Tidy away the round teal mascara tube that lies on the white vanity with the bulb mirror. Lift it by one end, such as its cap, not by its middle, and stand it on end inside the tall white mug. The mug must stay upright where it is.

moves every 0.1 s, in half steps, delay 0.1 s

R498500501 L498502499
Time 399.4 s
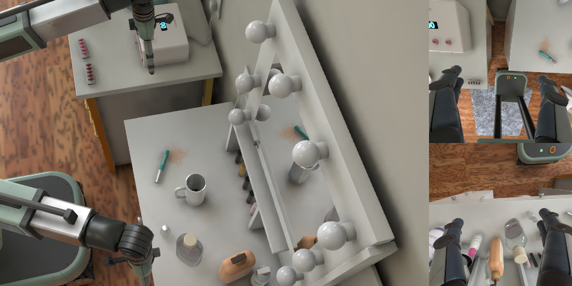C563 R476796311500600500476500597126t500425646i512574647m488574647e446737317 L470776468500600500524500403126t500575645i512426647m488426647e440720460

hold
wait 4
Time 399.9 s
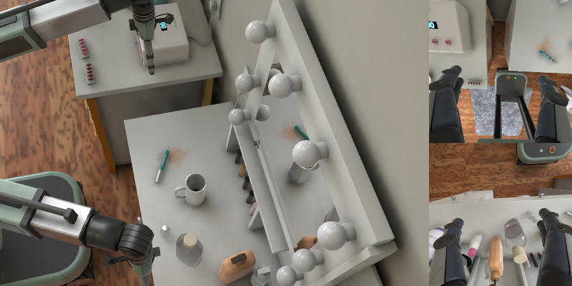C563 R476796312500600500476500597126t500425646i512574647m488574647e446737317 L470777468500600500524500403126t500575645i512426647m488426647e440720460

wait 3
L499500498500502500500t500499500i500501500m500501500
L498506483500510500500t500488500i500512500m500512500
L499512465500522500500
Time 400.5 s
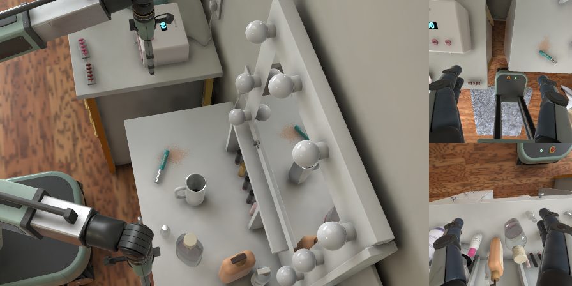C563 R476796312500600500476500597126t500425646i512574647m488574647e446737317 L470777467500600500523500403126t500574646i512427647m488427647e440720460

R499502498 L500522440500538500500t500489500i500511500m500511500
L502528419500550500500t500492499i500511499m500511499
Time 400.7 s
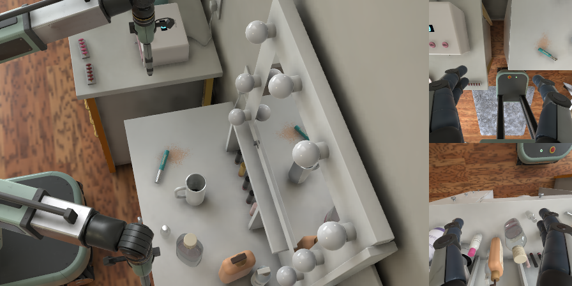C563 R476796312500600500476500597126t500425646i512574647m488574647e446737317 L470778464500600500516500401111t500565646i512437647m488437647e440721458

L502534409500556500500t500494500i500511500m500511500
L503538405500558500500t500494500i500511500m500511500
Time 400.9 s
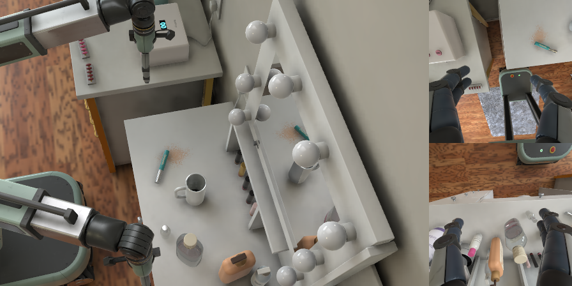C563 R476796311500600500476500597126t500425646i512574647m488574647e446737317 L471780457500600500501500400101t500560646i512442647m488442647e440722452

L503540407498558499500t500494500i500512499m500512499
L503540407498560499500t500493500i500512496m500512496
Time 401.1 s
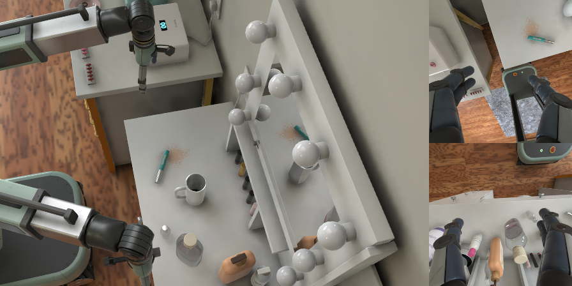C563 R476796311500600500476500597126t500425646i512574647m488574647e446737317 L471784449500600501483500401091t500557646i512449647m488449647e440725446

L502540409498560499500t500492500i500512492m500512492
L502542409500560500500t500492500i500514485m500514485
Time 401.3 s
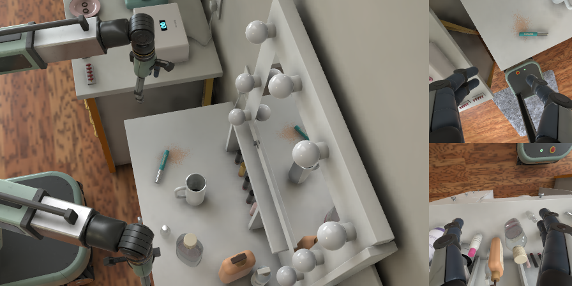C563 R476796311500600500476500597126t500425646i512574647m488574647e446737317 L471787441500600500466500406079t500553646i512457644m488457645e440728439

L502544411501560498500t500491497i500512487m500512487
L502548411500562500500t500491494i500510492m500510492
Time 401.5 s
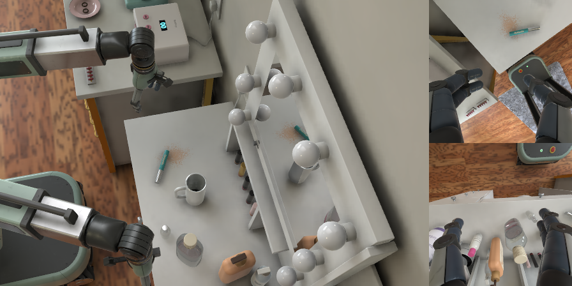C563 R476796311500600500476500597126t500425646i512574647m488574647e446737317 L472791433500600500450500414065t500548646i512466636m488466636e441731433

L503550414498564499500t500491490i500503497m500503497
L503552414498564499500t500489487i500504499m500504499
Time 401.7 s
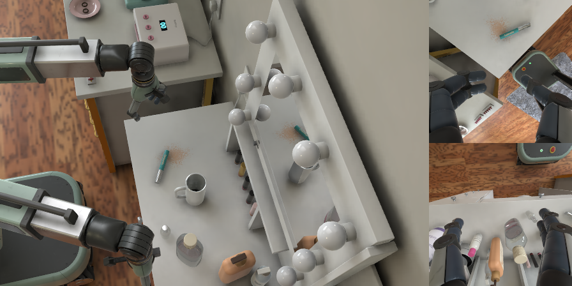C563 R476796311500600500476500597126t500425646i512574647m488574647e446737317 L472795426500600501434500425054t500542642i512471631m488471631e441734426

L503554416498566499500t500489489
L502556418500568500500t500491493i500502500m500502500
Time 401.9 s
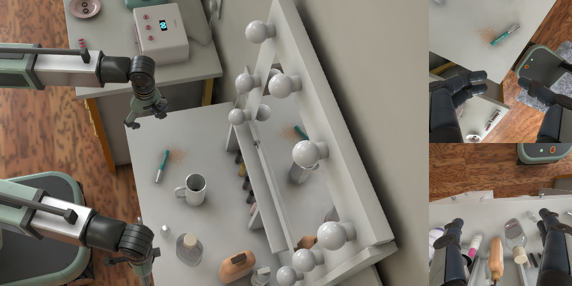C563 R477796311500600500476500597126t500425646i512574647m488574647e446737317 L472799418500600500421500439045t500535634i512472631m488472631e441738420

L501560421500570500500t500497501i500501500m500501500
L502564426500570500500t500499503i500506498m500506498
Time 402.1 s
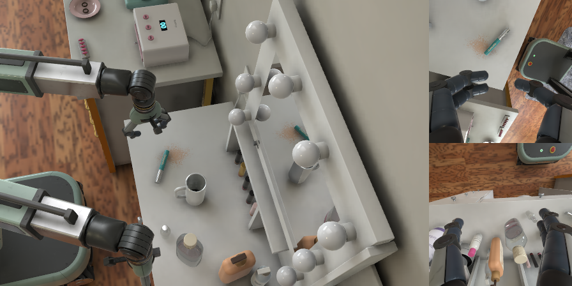C563 R476796311500600500476500597126t500425646i512574647m488574647e446737317 L473804411500600500410500456039t500530630i512474630m488474630e442742414

L501568430498572499500t500501500i500501500m500501500
L501570436498572499500t500500497i500499500m500499500
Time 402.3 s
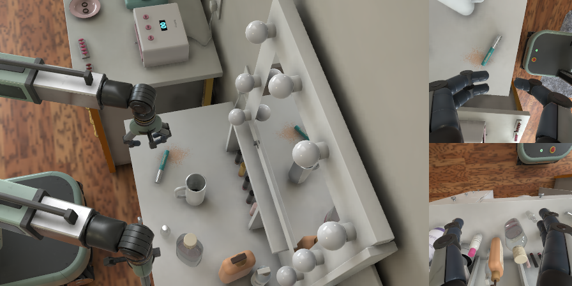C563 R477796311500600500476500597126t500425646i512574647m488574647e446737317 L473810405499600501403500476037t500530632i512476630m488476630e442747409

L501572442498574499500t500499497
L501572451498574499500t500497499
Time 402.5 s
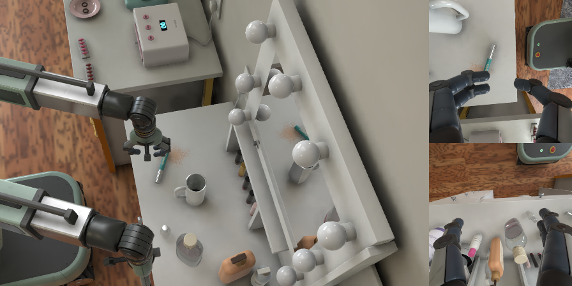C563 R477796311500600500476500597126t500425646i512574647m488574647e446737317 L473816399500600500400500498038t500530630i512475630m488475630e443752404

L499576458500574500500
L498576468500572500500
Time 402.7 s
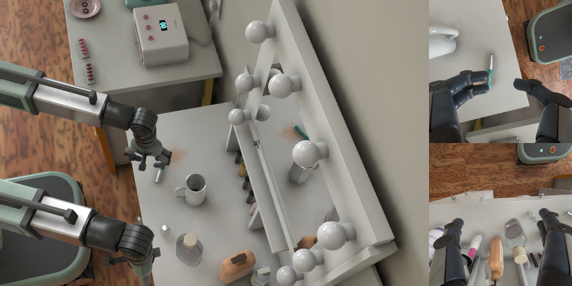C563 R477796311500600500476500597126t500425646i512574647m488574647e446737317 L473822395499600500402499520037t500528630i512474630m488474630e443757400

L500570479501564498500
L499558487499554498500
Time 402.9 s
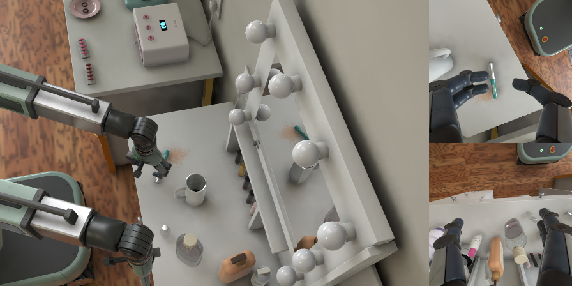C563 R477796311500600500476500597126t500425646i512574647m488574647e446737317 L473829392499600500409499541036t500527630i512474630m488474630e444762398

L498544493498538499500
L497528497498526499500
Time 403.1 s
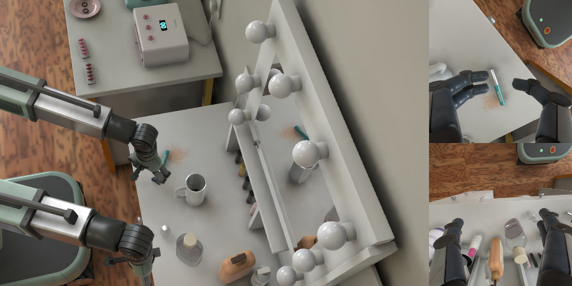C563 R477796311500600500476500597126t500425646i512574647m488574647e446737317 L473834391500600500416500555036t500527630i512474630m488474630e444767397

L498516499500514500500
hold
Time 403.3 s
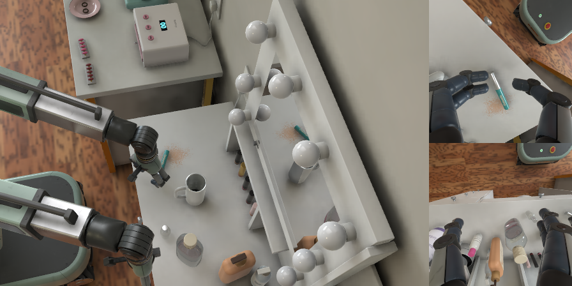C563 R477796311500600500476500597126t500425646i512574647m488574647e446737317 L473836391500600500421500561036t500527630i512474630m488474630e444769396

hold
hold
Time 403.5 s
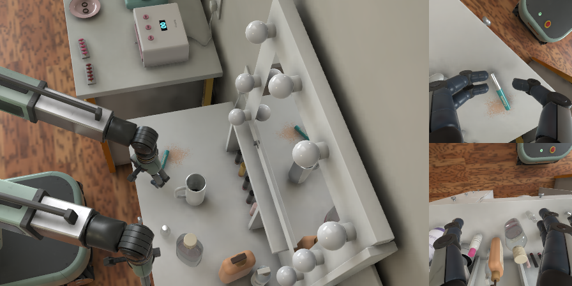C563 R477796311500600500476500597126t500425646i512574647m488574647e446737317 L473837391500600500421500562036t500527630i512474630m488474630e444770396

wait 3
L496502499
hold
hold
L509514496500498500500t500495500i500504501m500504501
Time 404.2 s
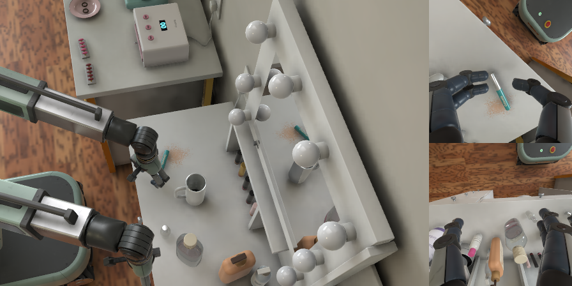C563 R477796311500600500476500597126t500425646i512574647m488574647e446737317 L473837391500600500421500562036t500527630i512474630m488474630e444770396

L522530494
L531548492500496500500i500505500m500505500
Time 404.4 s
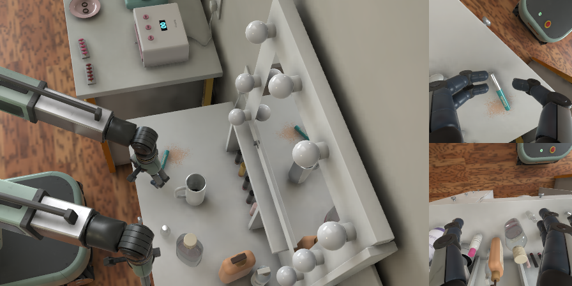C563 R476796311500600500476500597126t500425646i512574647m488574647e446737317 L473837391500600500421500562035t500526630i512474630m488474630e444770396

L529558493t500501500i500501500m500501500
L518556495t500498498i500503498m500503498
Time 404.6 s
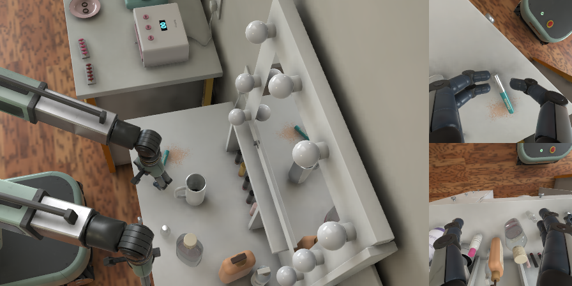C563 R477796311500600500476500597126t500425646i512574647m488574647e446737317 L476841390500600500421500561028t500523630i512477631m488477631e447773395

L507550498t500499500i500502500m500502500
L501536498t500497498i500504498m500504498
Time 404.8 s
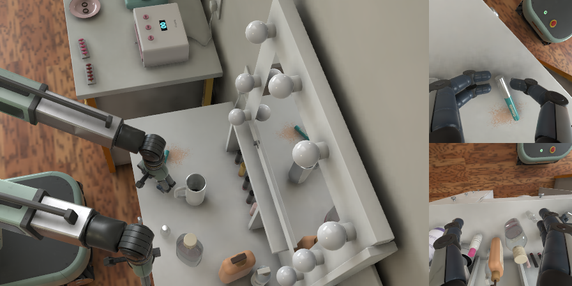C563 R477796311500600500476500597126t500425646i512574647m488574647e446737317 L479846389500600500420500560028t500523629i512478630m488478630e450778395

L498524499t500499501i500501501m500501501
Lt500496499i500503499m500503499
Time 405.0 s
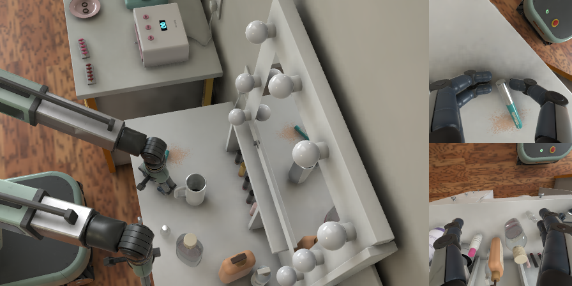C563 R477796311500600500476500597126t500425646i512574647m488574647e446737317 L479849389500600500420500560025t500522629i512480630m488480630e450781395

L496510501t500495498i500504499m500504499
hold
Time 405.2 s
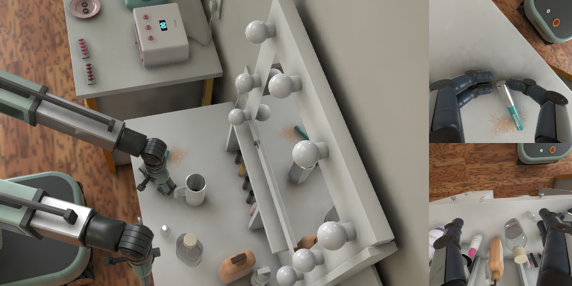C563 R476796311500600500476500597126t500425646i512574647m488574647e446737317 L479850389500600500420500560023t500521628i512481629m488481629e450781395

Lt500497500i500503500m500503500
Lt500500501i500500501m500500501
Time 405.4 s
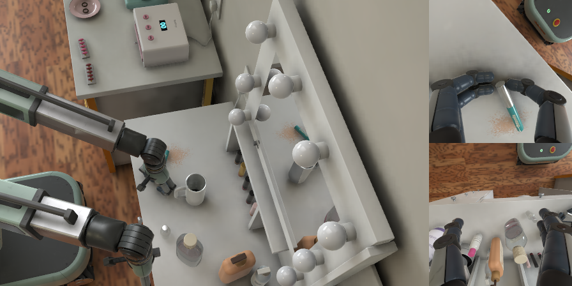C563 R476796311500600500476500597126t500425646i512574647m488574647e447737317 L479850389500600500420500560017t500517627i512483628m488483628e450781395

Lt500502502i500499502m500499502
L496506501t500503502i500498502m500498502
L495500496t500504502i500497502m500497502
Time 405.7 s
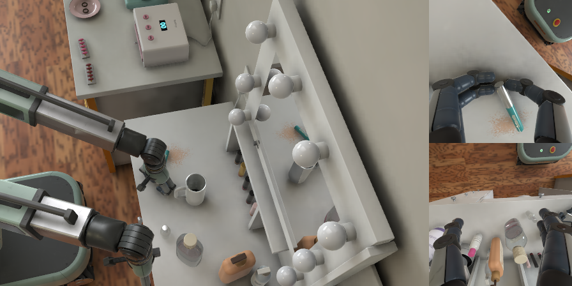C563 R476796311500600500476500597126t500425646i512574647m488574647e447737317 L479850389500600500420500560015t500516627i512484628m488484628e450781395

L491494493
L492494492t500503502i500497502m500497502
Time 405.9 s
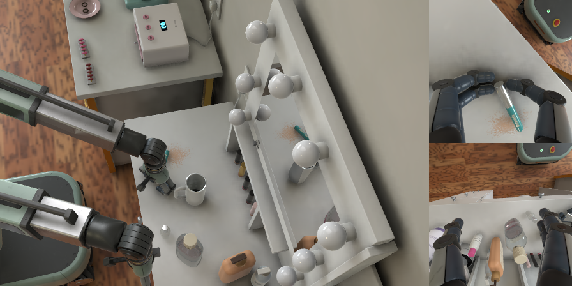C563 R476796311500600500476500597126t500425646i512574647m488574647e447737317 L479850389500600500420500560017t500518628i512483629m488483629e450781395

hold
Lt500502501i500498501m500498501
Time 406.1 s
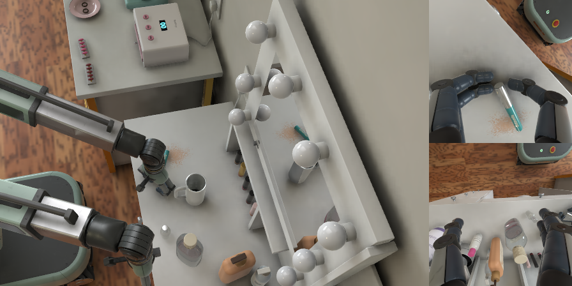C563 R477796311500600500476500597126t500425646i512574647m488574647e447737317 L478849388500600500420500560021t500520629i512481630m488481630e450781394

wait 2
Lt500494500i500505500m500505500
Lt500494500i500505500m500505500
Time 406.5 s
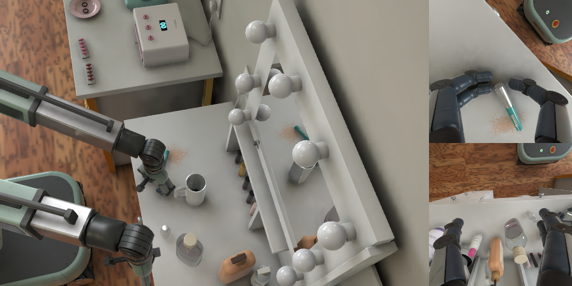C563 R477796311500600500476500597126t500425646i512574647m488574647e446737317 L478849388500600500420500560024t500521629i512480630m488480630e449780394

Li500505500m500505500
Lt500497500i500505500m500505500
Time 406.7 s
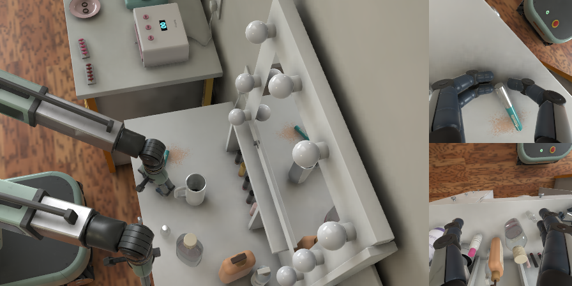C563 R477796311500600500476500597126t500425646i512574647m488574647e446737317 L478849388500600500420500560017t500517629i512483631m488483631e449780394

Lt500498500i500505500m500505500
Lt500498500i500505500m500505500
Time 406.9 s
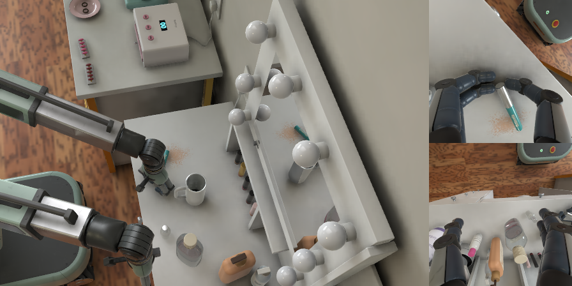C563 R477796311500600500476500597126t500425646i512574647m488574647e446737317 L478849388500600500420500560013t500515629i512485631m488485631e449780394

Lt500502500i500505500m500499500
Li500505500m500499500
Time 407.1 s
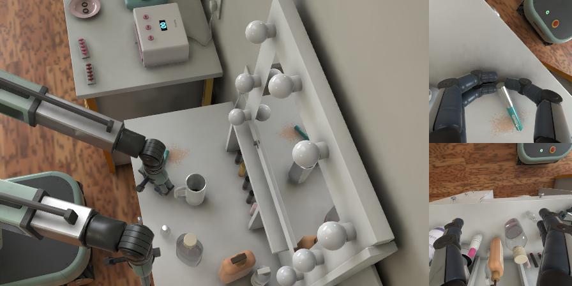C563 R477796311500600500476500597126t500425646i512574647m488574647e446737317 L478849388500600500420500560010t500515630i512488631m488487631e449780394

Li500505500
Li500505500
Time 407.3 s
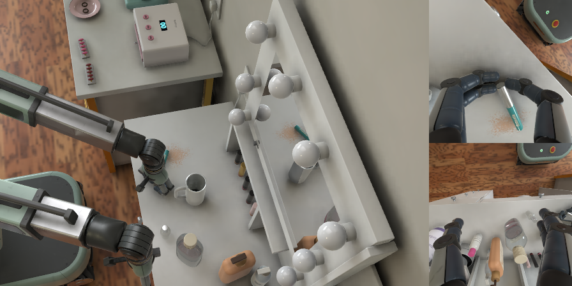C563 R477796311500600500476500597126t500425646i512574647m488574647e446737317 L478849388500600500420500560010t500516630i512491631m488486631e449780394

Lt500497499i500501499m500503499
Lt500494498i500501498m500505498
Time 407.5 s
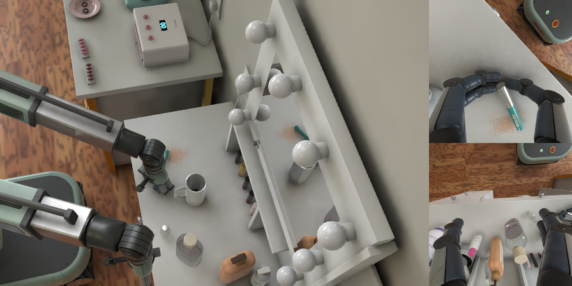C563 R477796311500600500476500597126t500425646i512574647m488574647e446737317 L478849388500600500420500560010t500517630i512494631m488486631e449780394

Lt500494500i500501500m500505500
Lt500499500m500501499
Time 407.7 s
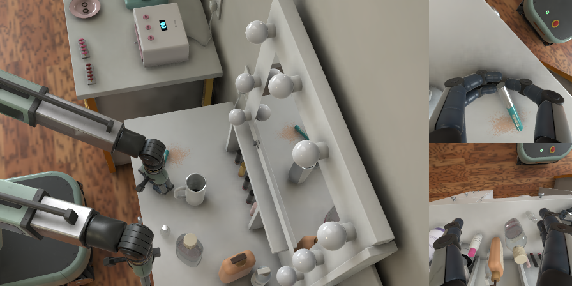C563 R477796311500600500476500597126t500425646i512574647m488574647e446737317 L478849388500600500420500560007t500515629i512494630m488487631e449780394

Lt500499499i500502500m500503498
Lt500497497i500503498m500505496
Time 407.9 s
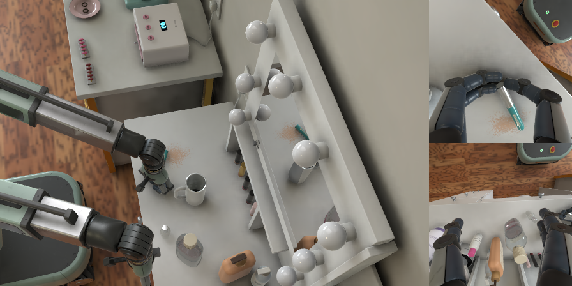C563 R476796311500600500476500597126t500425646i512574647m488574647e446737317 L478849388500600500420500560005t500513630i512495630m488487632e449780394

Lt500496497m500505497
Lt500495498i500503499m500505498
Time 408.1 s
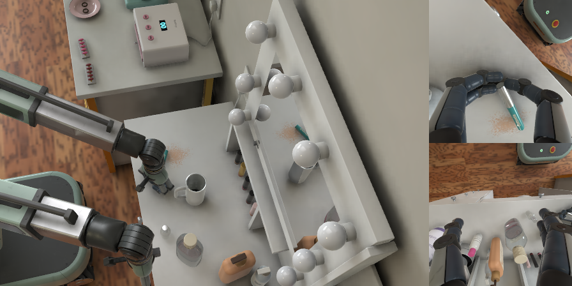C563 R477796311500600500476500597126t500425646i512574647m488574647e446737317 L478849388500600500420500560005t500514629i512496630m488487631e449780394

L498502499
hold
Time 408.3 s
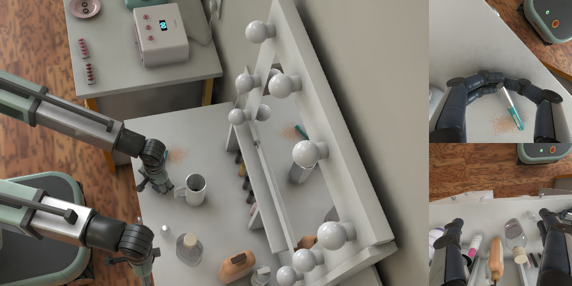C563 R477796311500600500476500597126t500425646i512574647m488574647e446737317 L478849388500600500420500560003t500513628i512498629m488487630e449780394

Lm500507497
Li500501499
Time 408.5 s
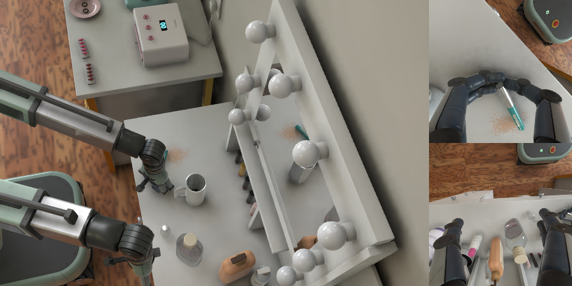C563 R477796311500600500476500597126t500425646i512574647m488574647e446737317 L478849388500600500420500560002t500513629i512499629m488487631e449781394

hold
hold
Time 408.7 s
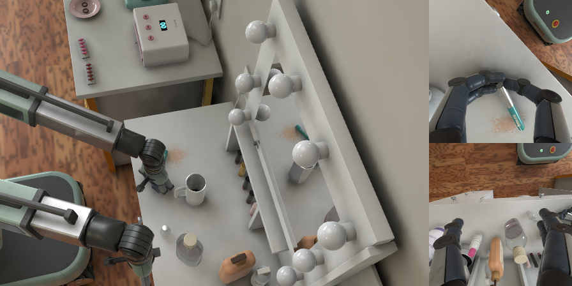C563 R477796311500600500476500597126t500425646i512574647m488574647e446737317 L478849388500600500420500560002t500513629i512499629m488487631e449781394

L498496501
L498486501498500499500
L498468501492498500500
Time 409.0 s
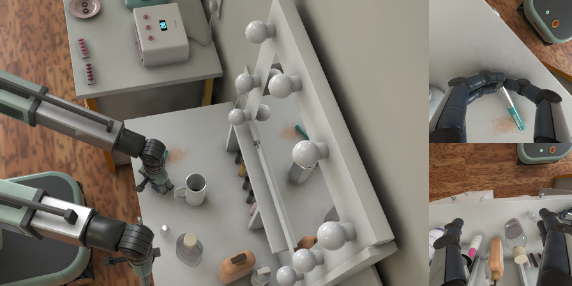C563 R477796311500600500476500597126t500425646i512574647m488574647e446737317 L478849388500600500420500560002t500513629i512500628m488487631e449781394

L498450501484496500500
L499434502473492499500
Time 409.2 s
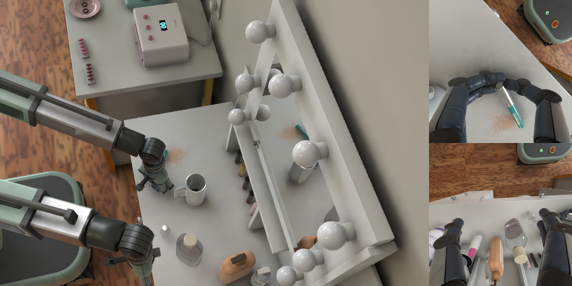C563 R477796311500600500476500597126t500425646i512574647m488574647e446737317 L478847388500600499420501560002t500513629i512500628m488487631e449779395

L499428504468490497500
L499436504468490497500
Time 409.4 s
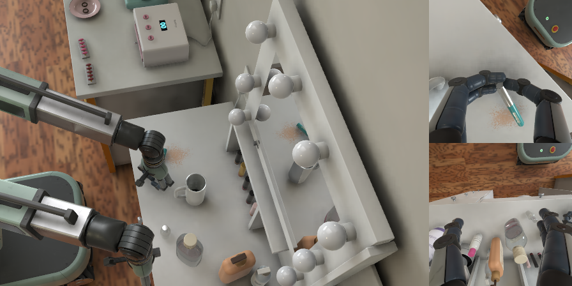C563 R477796311500600500476500597126t500425646i512574647m488574647e446737317 L478842388500600492419505559002t500513629i512500628m488487631e449774398

L497450503473492499500
L498470501484494500500
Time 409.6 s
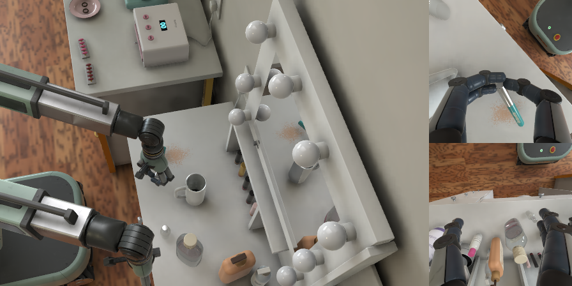C563 R477796311500600500476500597126t500425646i512574647m488574647e446737317 L478836388501598482417511555002t500513629i512500628m488487631e448770403

hold
hold
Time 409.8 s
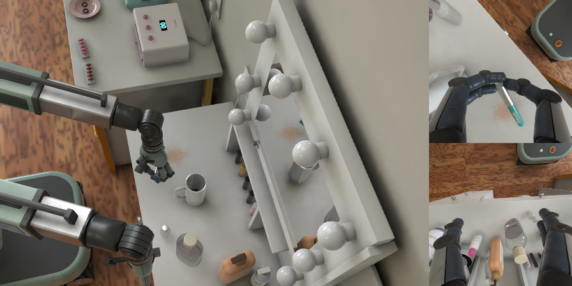C563 R476796311500600500476500597126t500425646i512574647m488574647e446737317 L478832388502597476416515553002t500513629i512500628m488487631e447768406

hold
hold
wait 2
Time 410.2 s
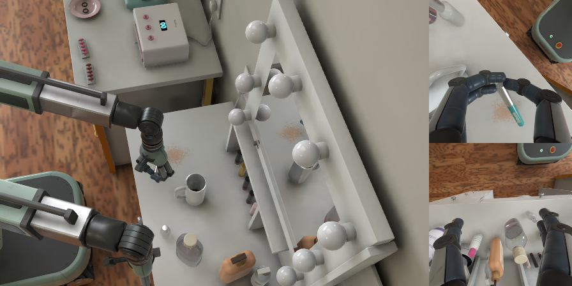C563 R477796311500600500476500597126t500425646i512574647m488574647e446737317 L478832388502597475416515552002t500513629i512500628m488487631e447767407

L498502499
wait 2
L500486500492498500500
L502468499486496498500
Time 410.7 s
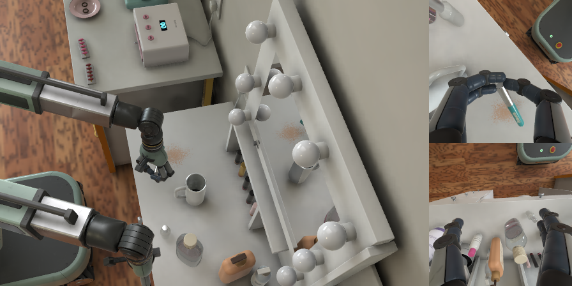C563 R477796311500600500476500597126t500425646i512574647m488574647e446737317 L478832388502597475416515552002t500513629i512500628m488487631e447767407

L509442498474492497500
L516424496466490497500
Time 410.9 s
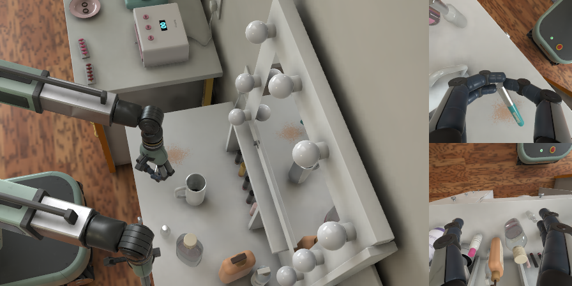C563 R477796311500600500476500597126t500425646i512574647m488574647e446737317 L478830388502596471415517551002t500513629i512500628m488487631e447766408

L522406494457486496500
L529398492453484497500
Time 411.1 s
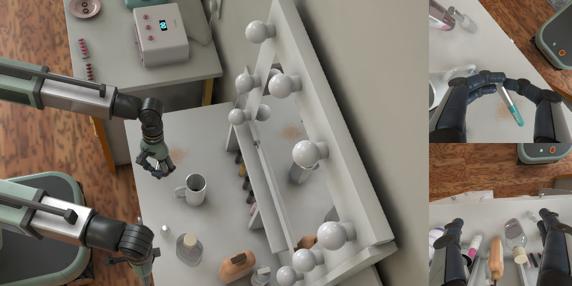C563 R477796311500600500476500597126t500425646i512574647m488574647e446737317 L480824388504593463414522546002t500513629i512500628m488487631e447763412

L536394489449484496500
L541396487445484495500
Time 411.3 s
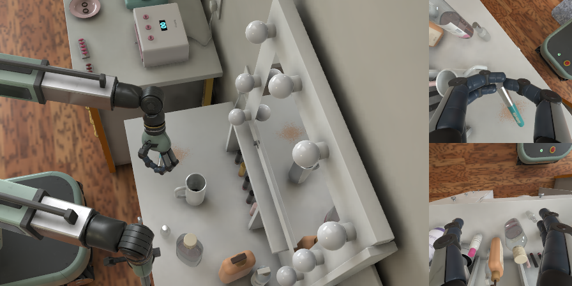C563 R477796311500600500476500597126t500425646i512574647m488574647e446737317 L482815387507587451412529539002t500513629i512500628m488487631e447758417

L548402484443484497500
L553408480441482496500
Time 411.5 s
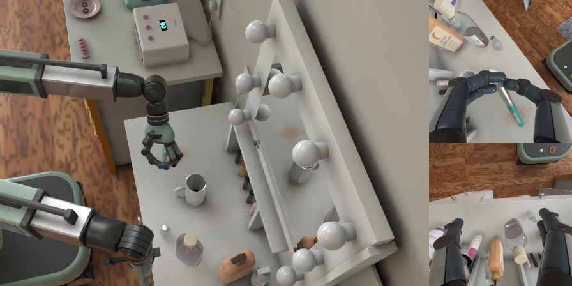C563 R476796311500600500476500597126t500425646i512574647m488574647e446737317 L486806385510578439411535530002t500513629i512500628m488487631e449755423

L558418477441482496500
L561430475441482496500
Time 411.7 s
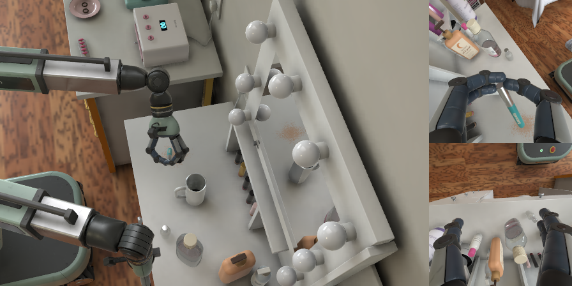C563 R476796311500600500476500597126t500425646i512574647m488574647e446737317 L491797383514567427410540519002t500513629i512500628m488487631e451754427

L565446475441482494500
L566460473441482494500
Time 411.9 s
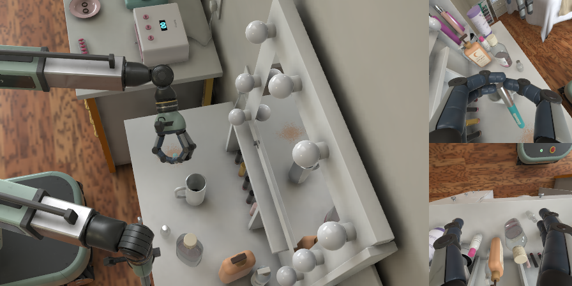C563 R477796311500600500476500597126t500425646i512574647m488574647e446737317 L496790381519553417410543507002t500513629i512500628m488487631e454755430

L561478475447482496500
L551490479455486496500
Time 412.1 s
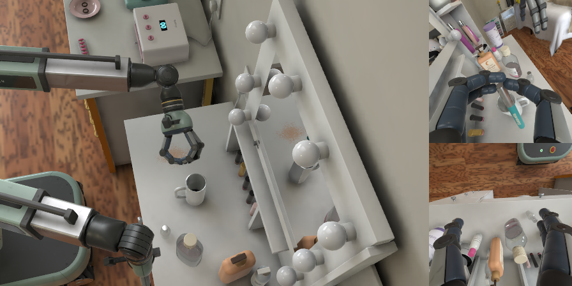C563 R477796311500600500476500597126t500425646i512574647m488574647e446737317 L502786378524538410410544495002t500513629i512500628m488487631e457759431

L535500485468490497500
L524502490480492499500
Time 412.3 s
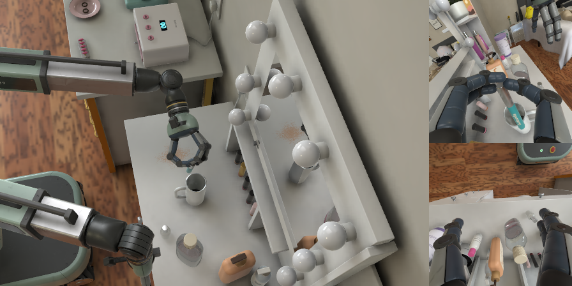C563 R477796311500600500476500597126t500425646i512574647m488574647e446737317 L507784376528524407411543484002t500513629i512500628m488487631e459764431

L510504494488496499500
L503502497
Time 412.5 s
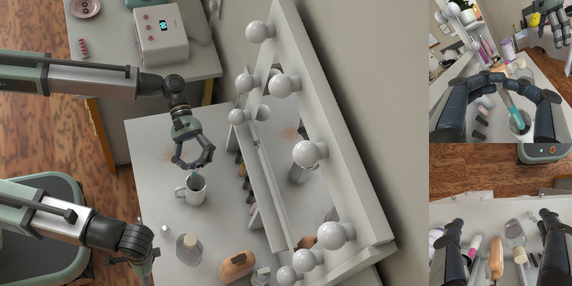C563 R477796311500600500476500597126t500425646i512574647m488574647e446737317 L510784375530517406412542479002t500513629i512500628m488487631e461768430

hold
L498500499
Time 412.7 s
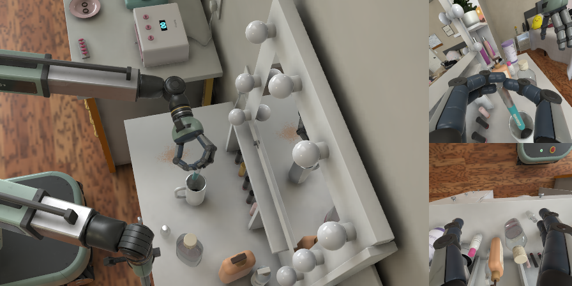C563 R476796311500600500476500597126t500425646i512574647m488574647e446737317 L511784375531515406412542477002t500513629i512500628m488487631e461769430

hold
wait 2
L498514499494498498500
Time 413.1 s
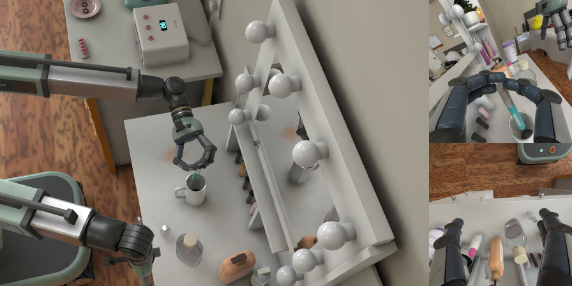C563 R477796311500600500476500597126t500425646i512574647m488574647e446737317 L511784374531515406412542477002t500513629i512500628m488487631e461769430

L498530499490498497500
L496554499488500497500
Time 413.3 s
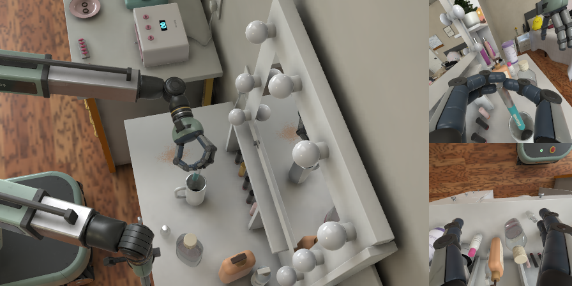C563 R476796311500600500476500597126t500425646i512574647m488574647e446737317 L511785374532513406412542476002t500513629i512500628m488487631e461770430

L494568500
L491578502
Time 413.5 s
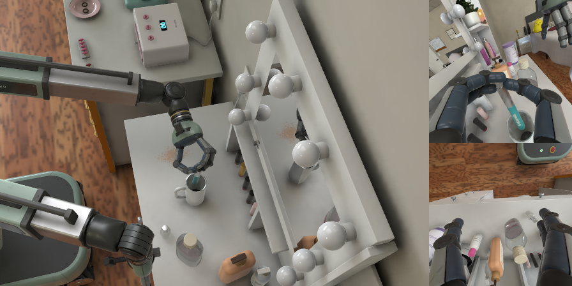C563 R477796311500600500476500597126t500425646i512574647m488574647e446737317 L511790374532510406413542475002t500513629i512500628m488487631e461775430

L491580502
L491580502
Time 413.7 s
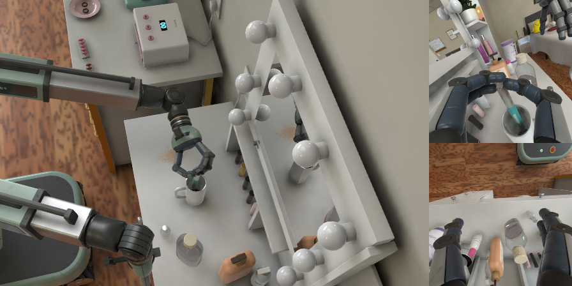C563 R477796311500600500476500597126t500425646i512574647m488574647e446737317 L510796374532509406413542475002t500513629i512500628m488487631e461781430

L491578502
L491570502
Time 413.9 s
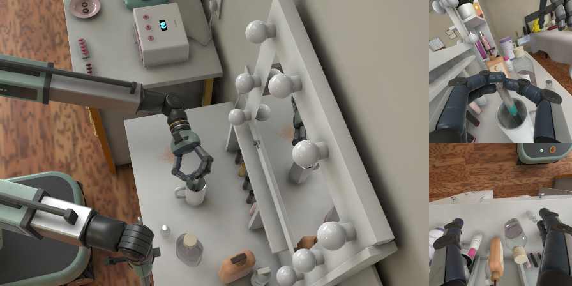C563 R477796311500600500476500597126t500425646i512574647m488574647e446737317 L509803374532509405413542475002t500513629i512500628m488487631e461787431

L493554502
L496538501
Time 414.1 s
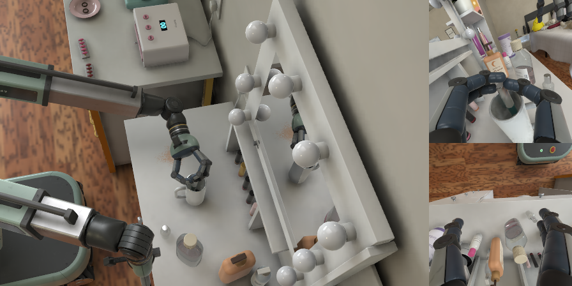C563 R477796311500600500476500597126t500425646i512574647m488574647e446737317 L509809375532509405413542475002t500513629i512500628m488487631e461793431

L496524501t500497499i500500501m500508496
L498514499
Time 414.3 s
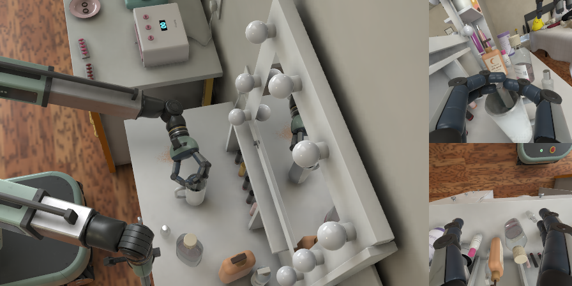C563 R477796311500600500476500597126t500425646i512574647m488574647e446737317 L509812375532509406413542475002t500513629i512500628m488487631e461796431

hold
L498502499
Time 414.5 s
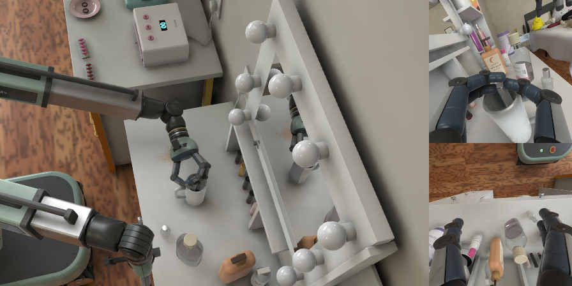C563 R477796311500600500476500597126t500425646i512574647m488574647e446737317 L509813375532509406413542475002t500513629i512499629m488488631e461797431

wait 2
Lt500498499m500504498
L498498499t500501500m500501500
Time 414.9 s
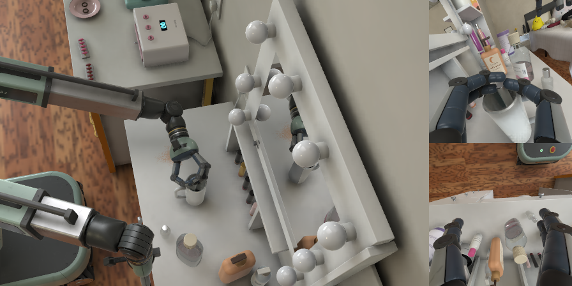C563 R477796311500600500476500597126t500425646i512574647m488574647e446737317 L509814375532509406413542475002t500513629i512499629m488488631e461797431

L498494499t500502500i500498500m500498500
L498486501t500504500i500495500m500496500
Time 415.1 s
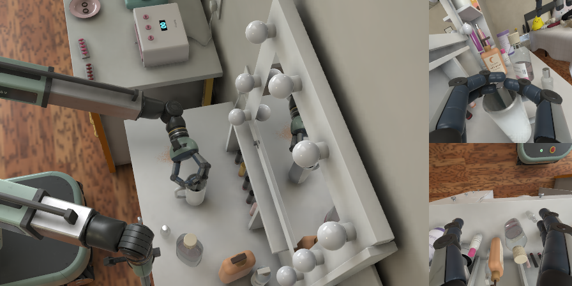C563 R477796311500600500476500597126t500425646i512574647m488574647e446737317 L509813375532509406413542475003t500514629i512499629m488487631e461797431

L497470503t500509500i500485501m500491500
L496452507t500509500i500484501m500491499
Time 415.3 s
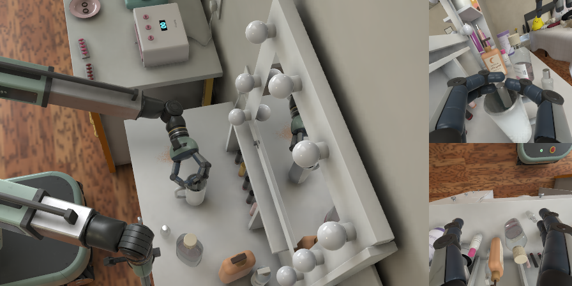C563 R477796311500600500476500597126t500425646i512574647m488574647e446737317 L509812375532509406413542475008t500516629i512497629m488485631e461796431

L492432514t500504500m500496500
L489416524t500499500i500492501m500500499
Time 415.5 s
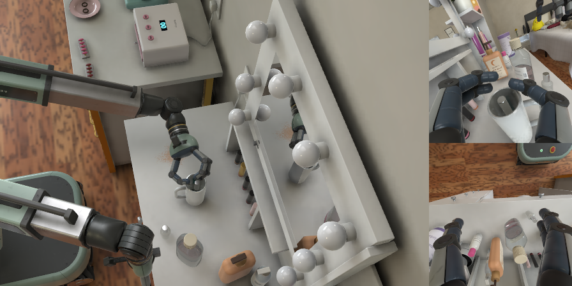C563 R477796311500600500476500597126t500425646i512574647m488574647e446737317 L508808375532509406413542475022t500522630i512486630m488479631e460793431

L485410537m500502500
L482412543
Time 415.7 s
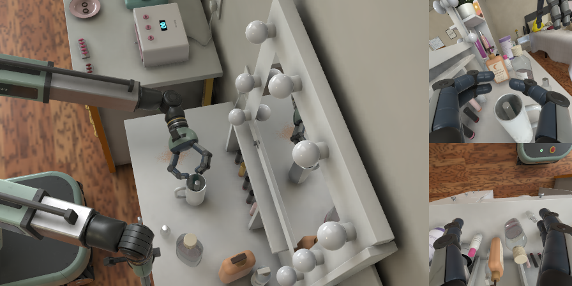C563 R477796311500600500476500597126t500425646i512574647m488574647e446737317 L508800378532509406413542475023t500521630i512482630m488479631e459788433

L482428543
L486446536
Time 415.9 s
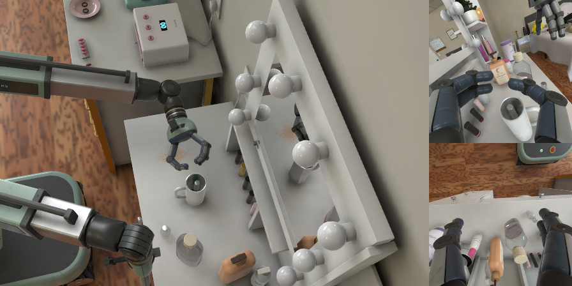C563 R477796311500600500476500597126t500425646i512574647m488574647e446737317 L506793382532509406413542475022t500520630i512481630m488480631e458781436

L490470522
L495488511
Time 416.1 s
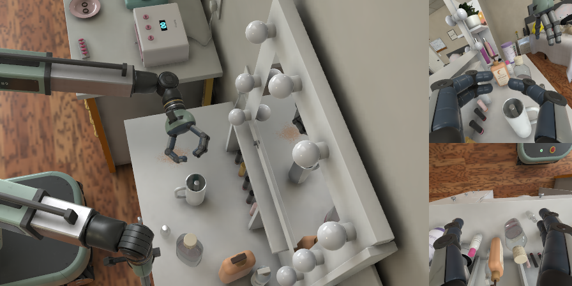C563 R476796311500600500476500597126t500425646i512574647m488574647e446737317 L505788384532509406413542475022t500520630i512481630m488481631e456776438

hold
hold
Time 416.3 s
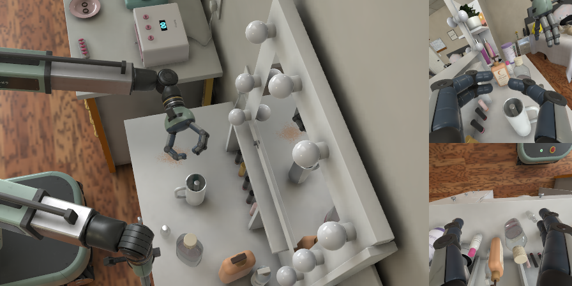C563 R476796311500600500476500597126t500425646i512574647m488574647e446737317 L505787385532509406413542475022t500520630i512481630m488481631e456775440

hold
hold
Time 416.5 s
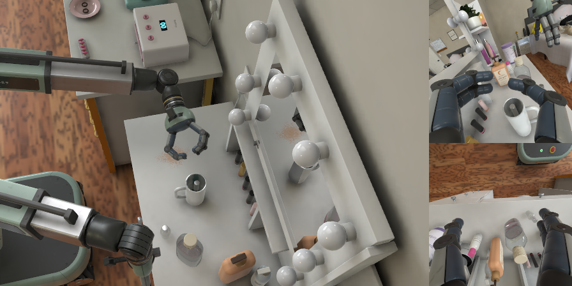C563 R477796311500600500476500597126t500425646i512574647m488574647e446737317 L505787385532509406413542475022t500520630i512481630m488481631e456775440

hold
hold
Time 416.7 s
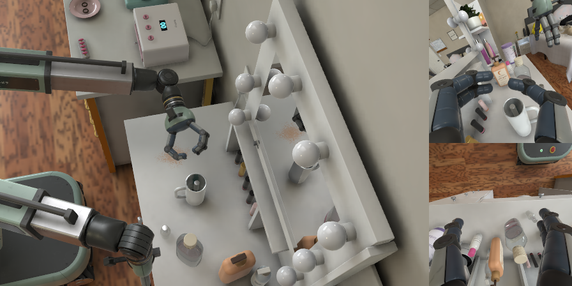C563 R477796311500600500476500597126t500425646i512574647m488574647e446737317 L505787385532509406413542475022t500520630i512481630m488481631e456775440

hold
hold
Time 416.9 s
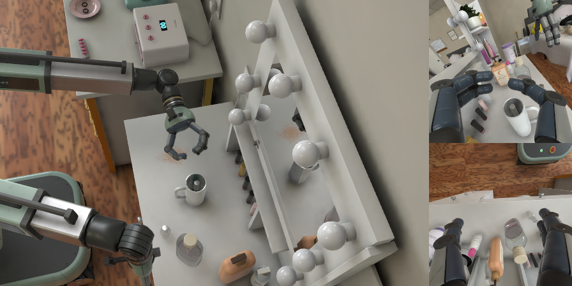C563 R477796311500600500476500597126t500425646i512574647m488574647e446737317 L505787385532509406413542475022t500520630i512481630m488481631e456775440

done
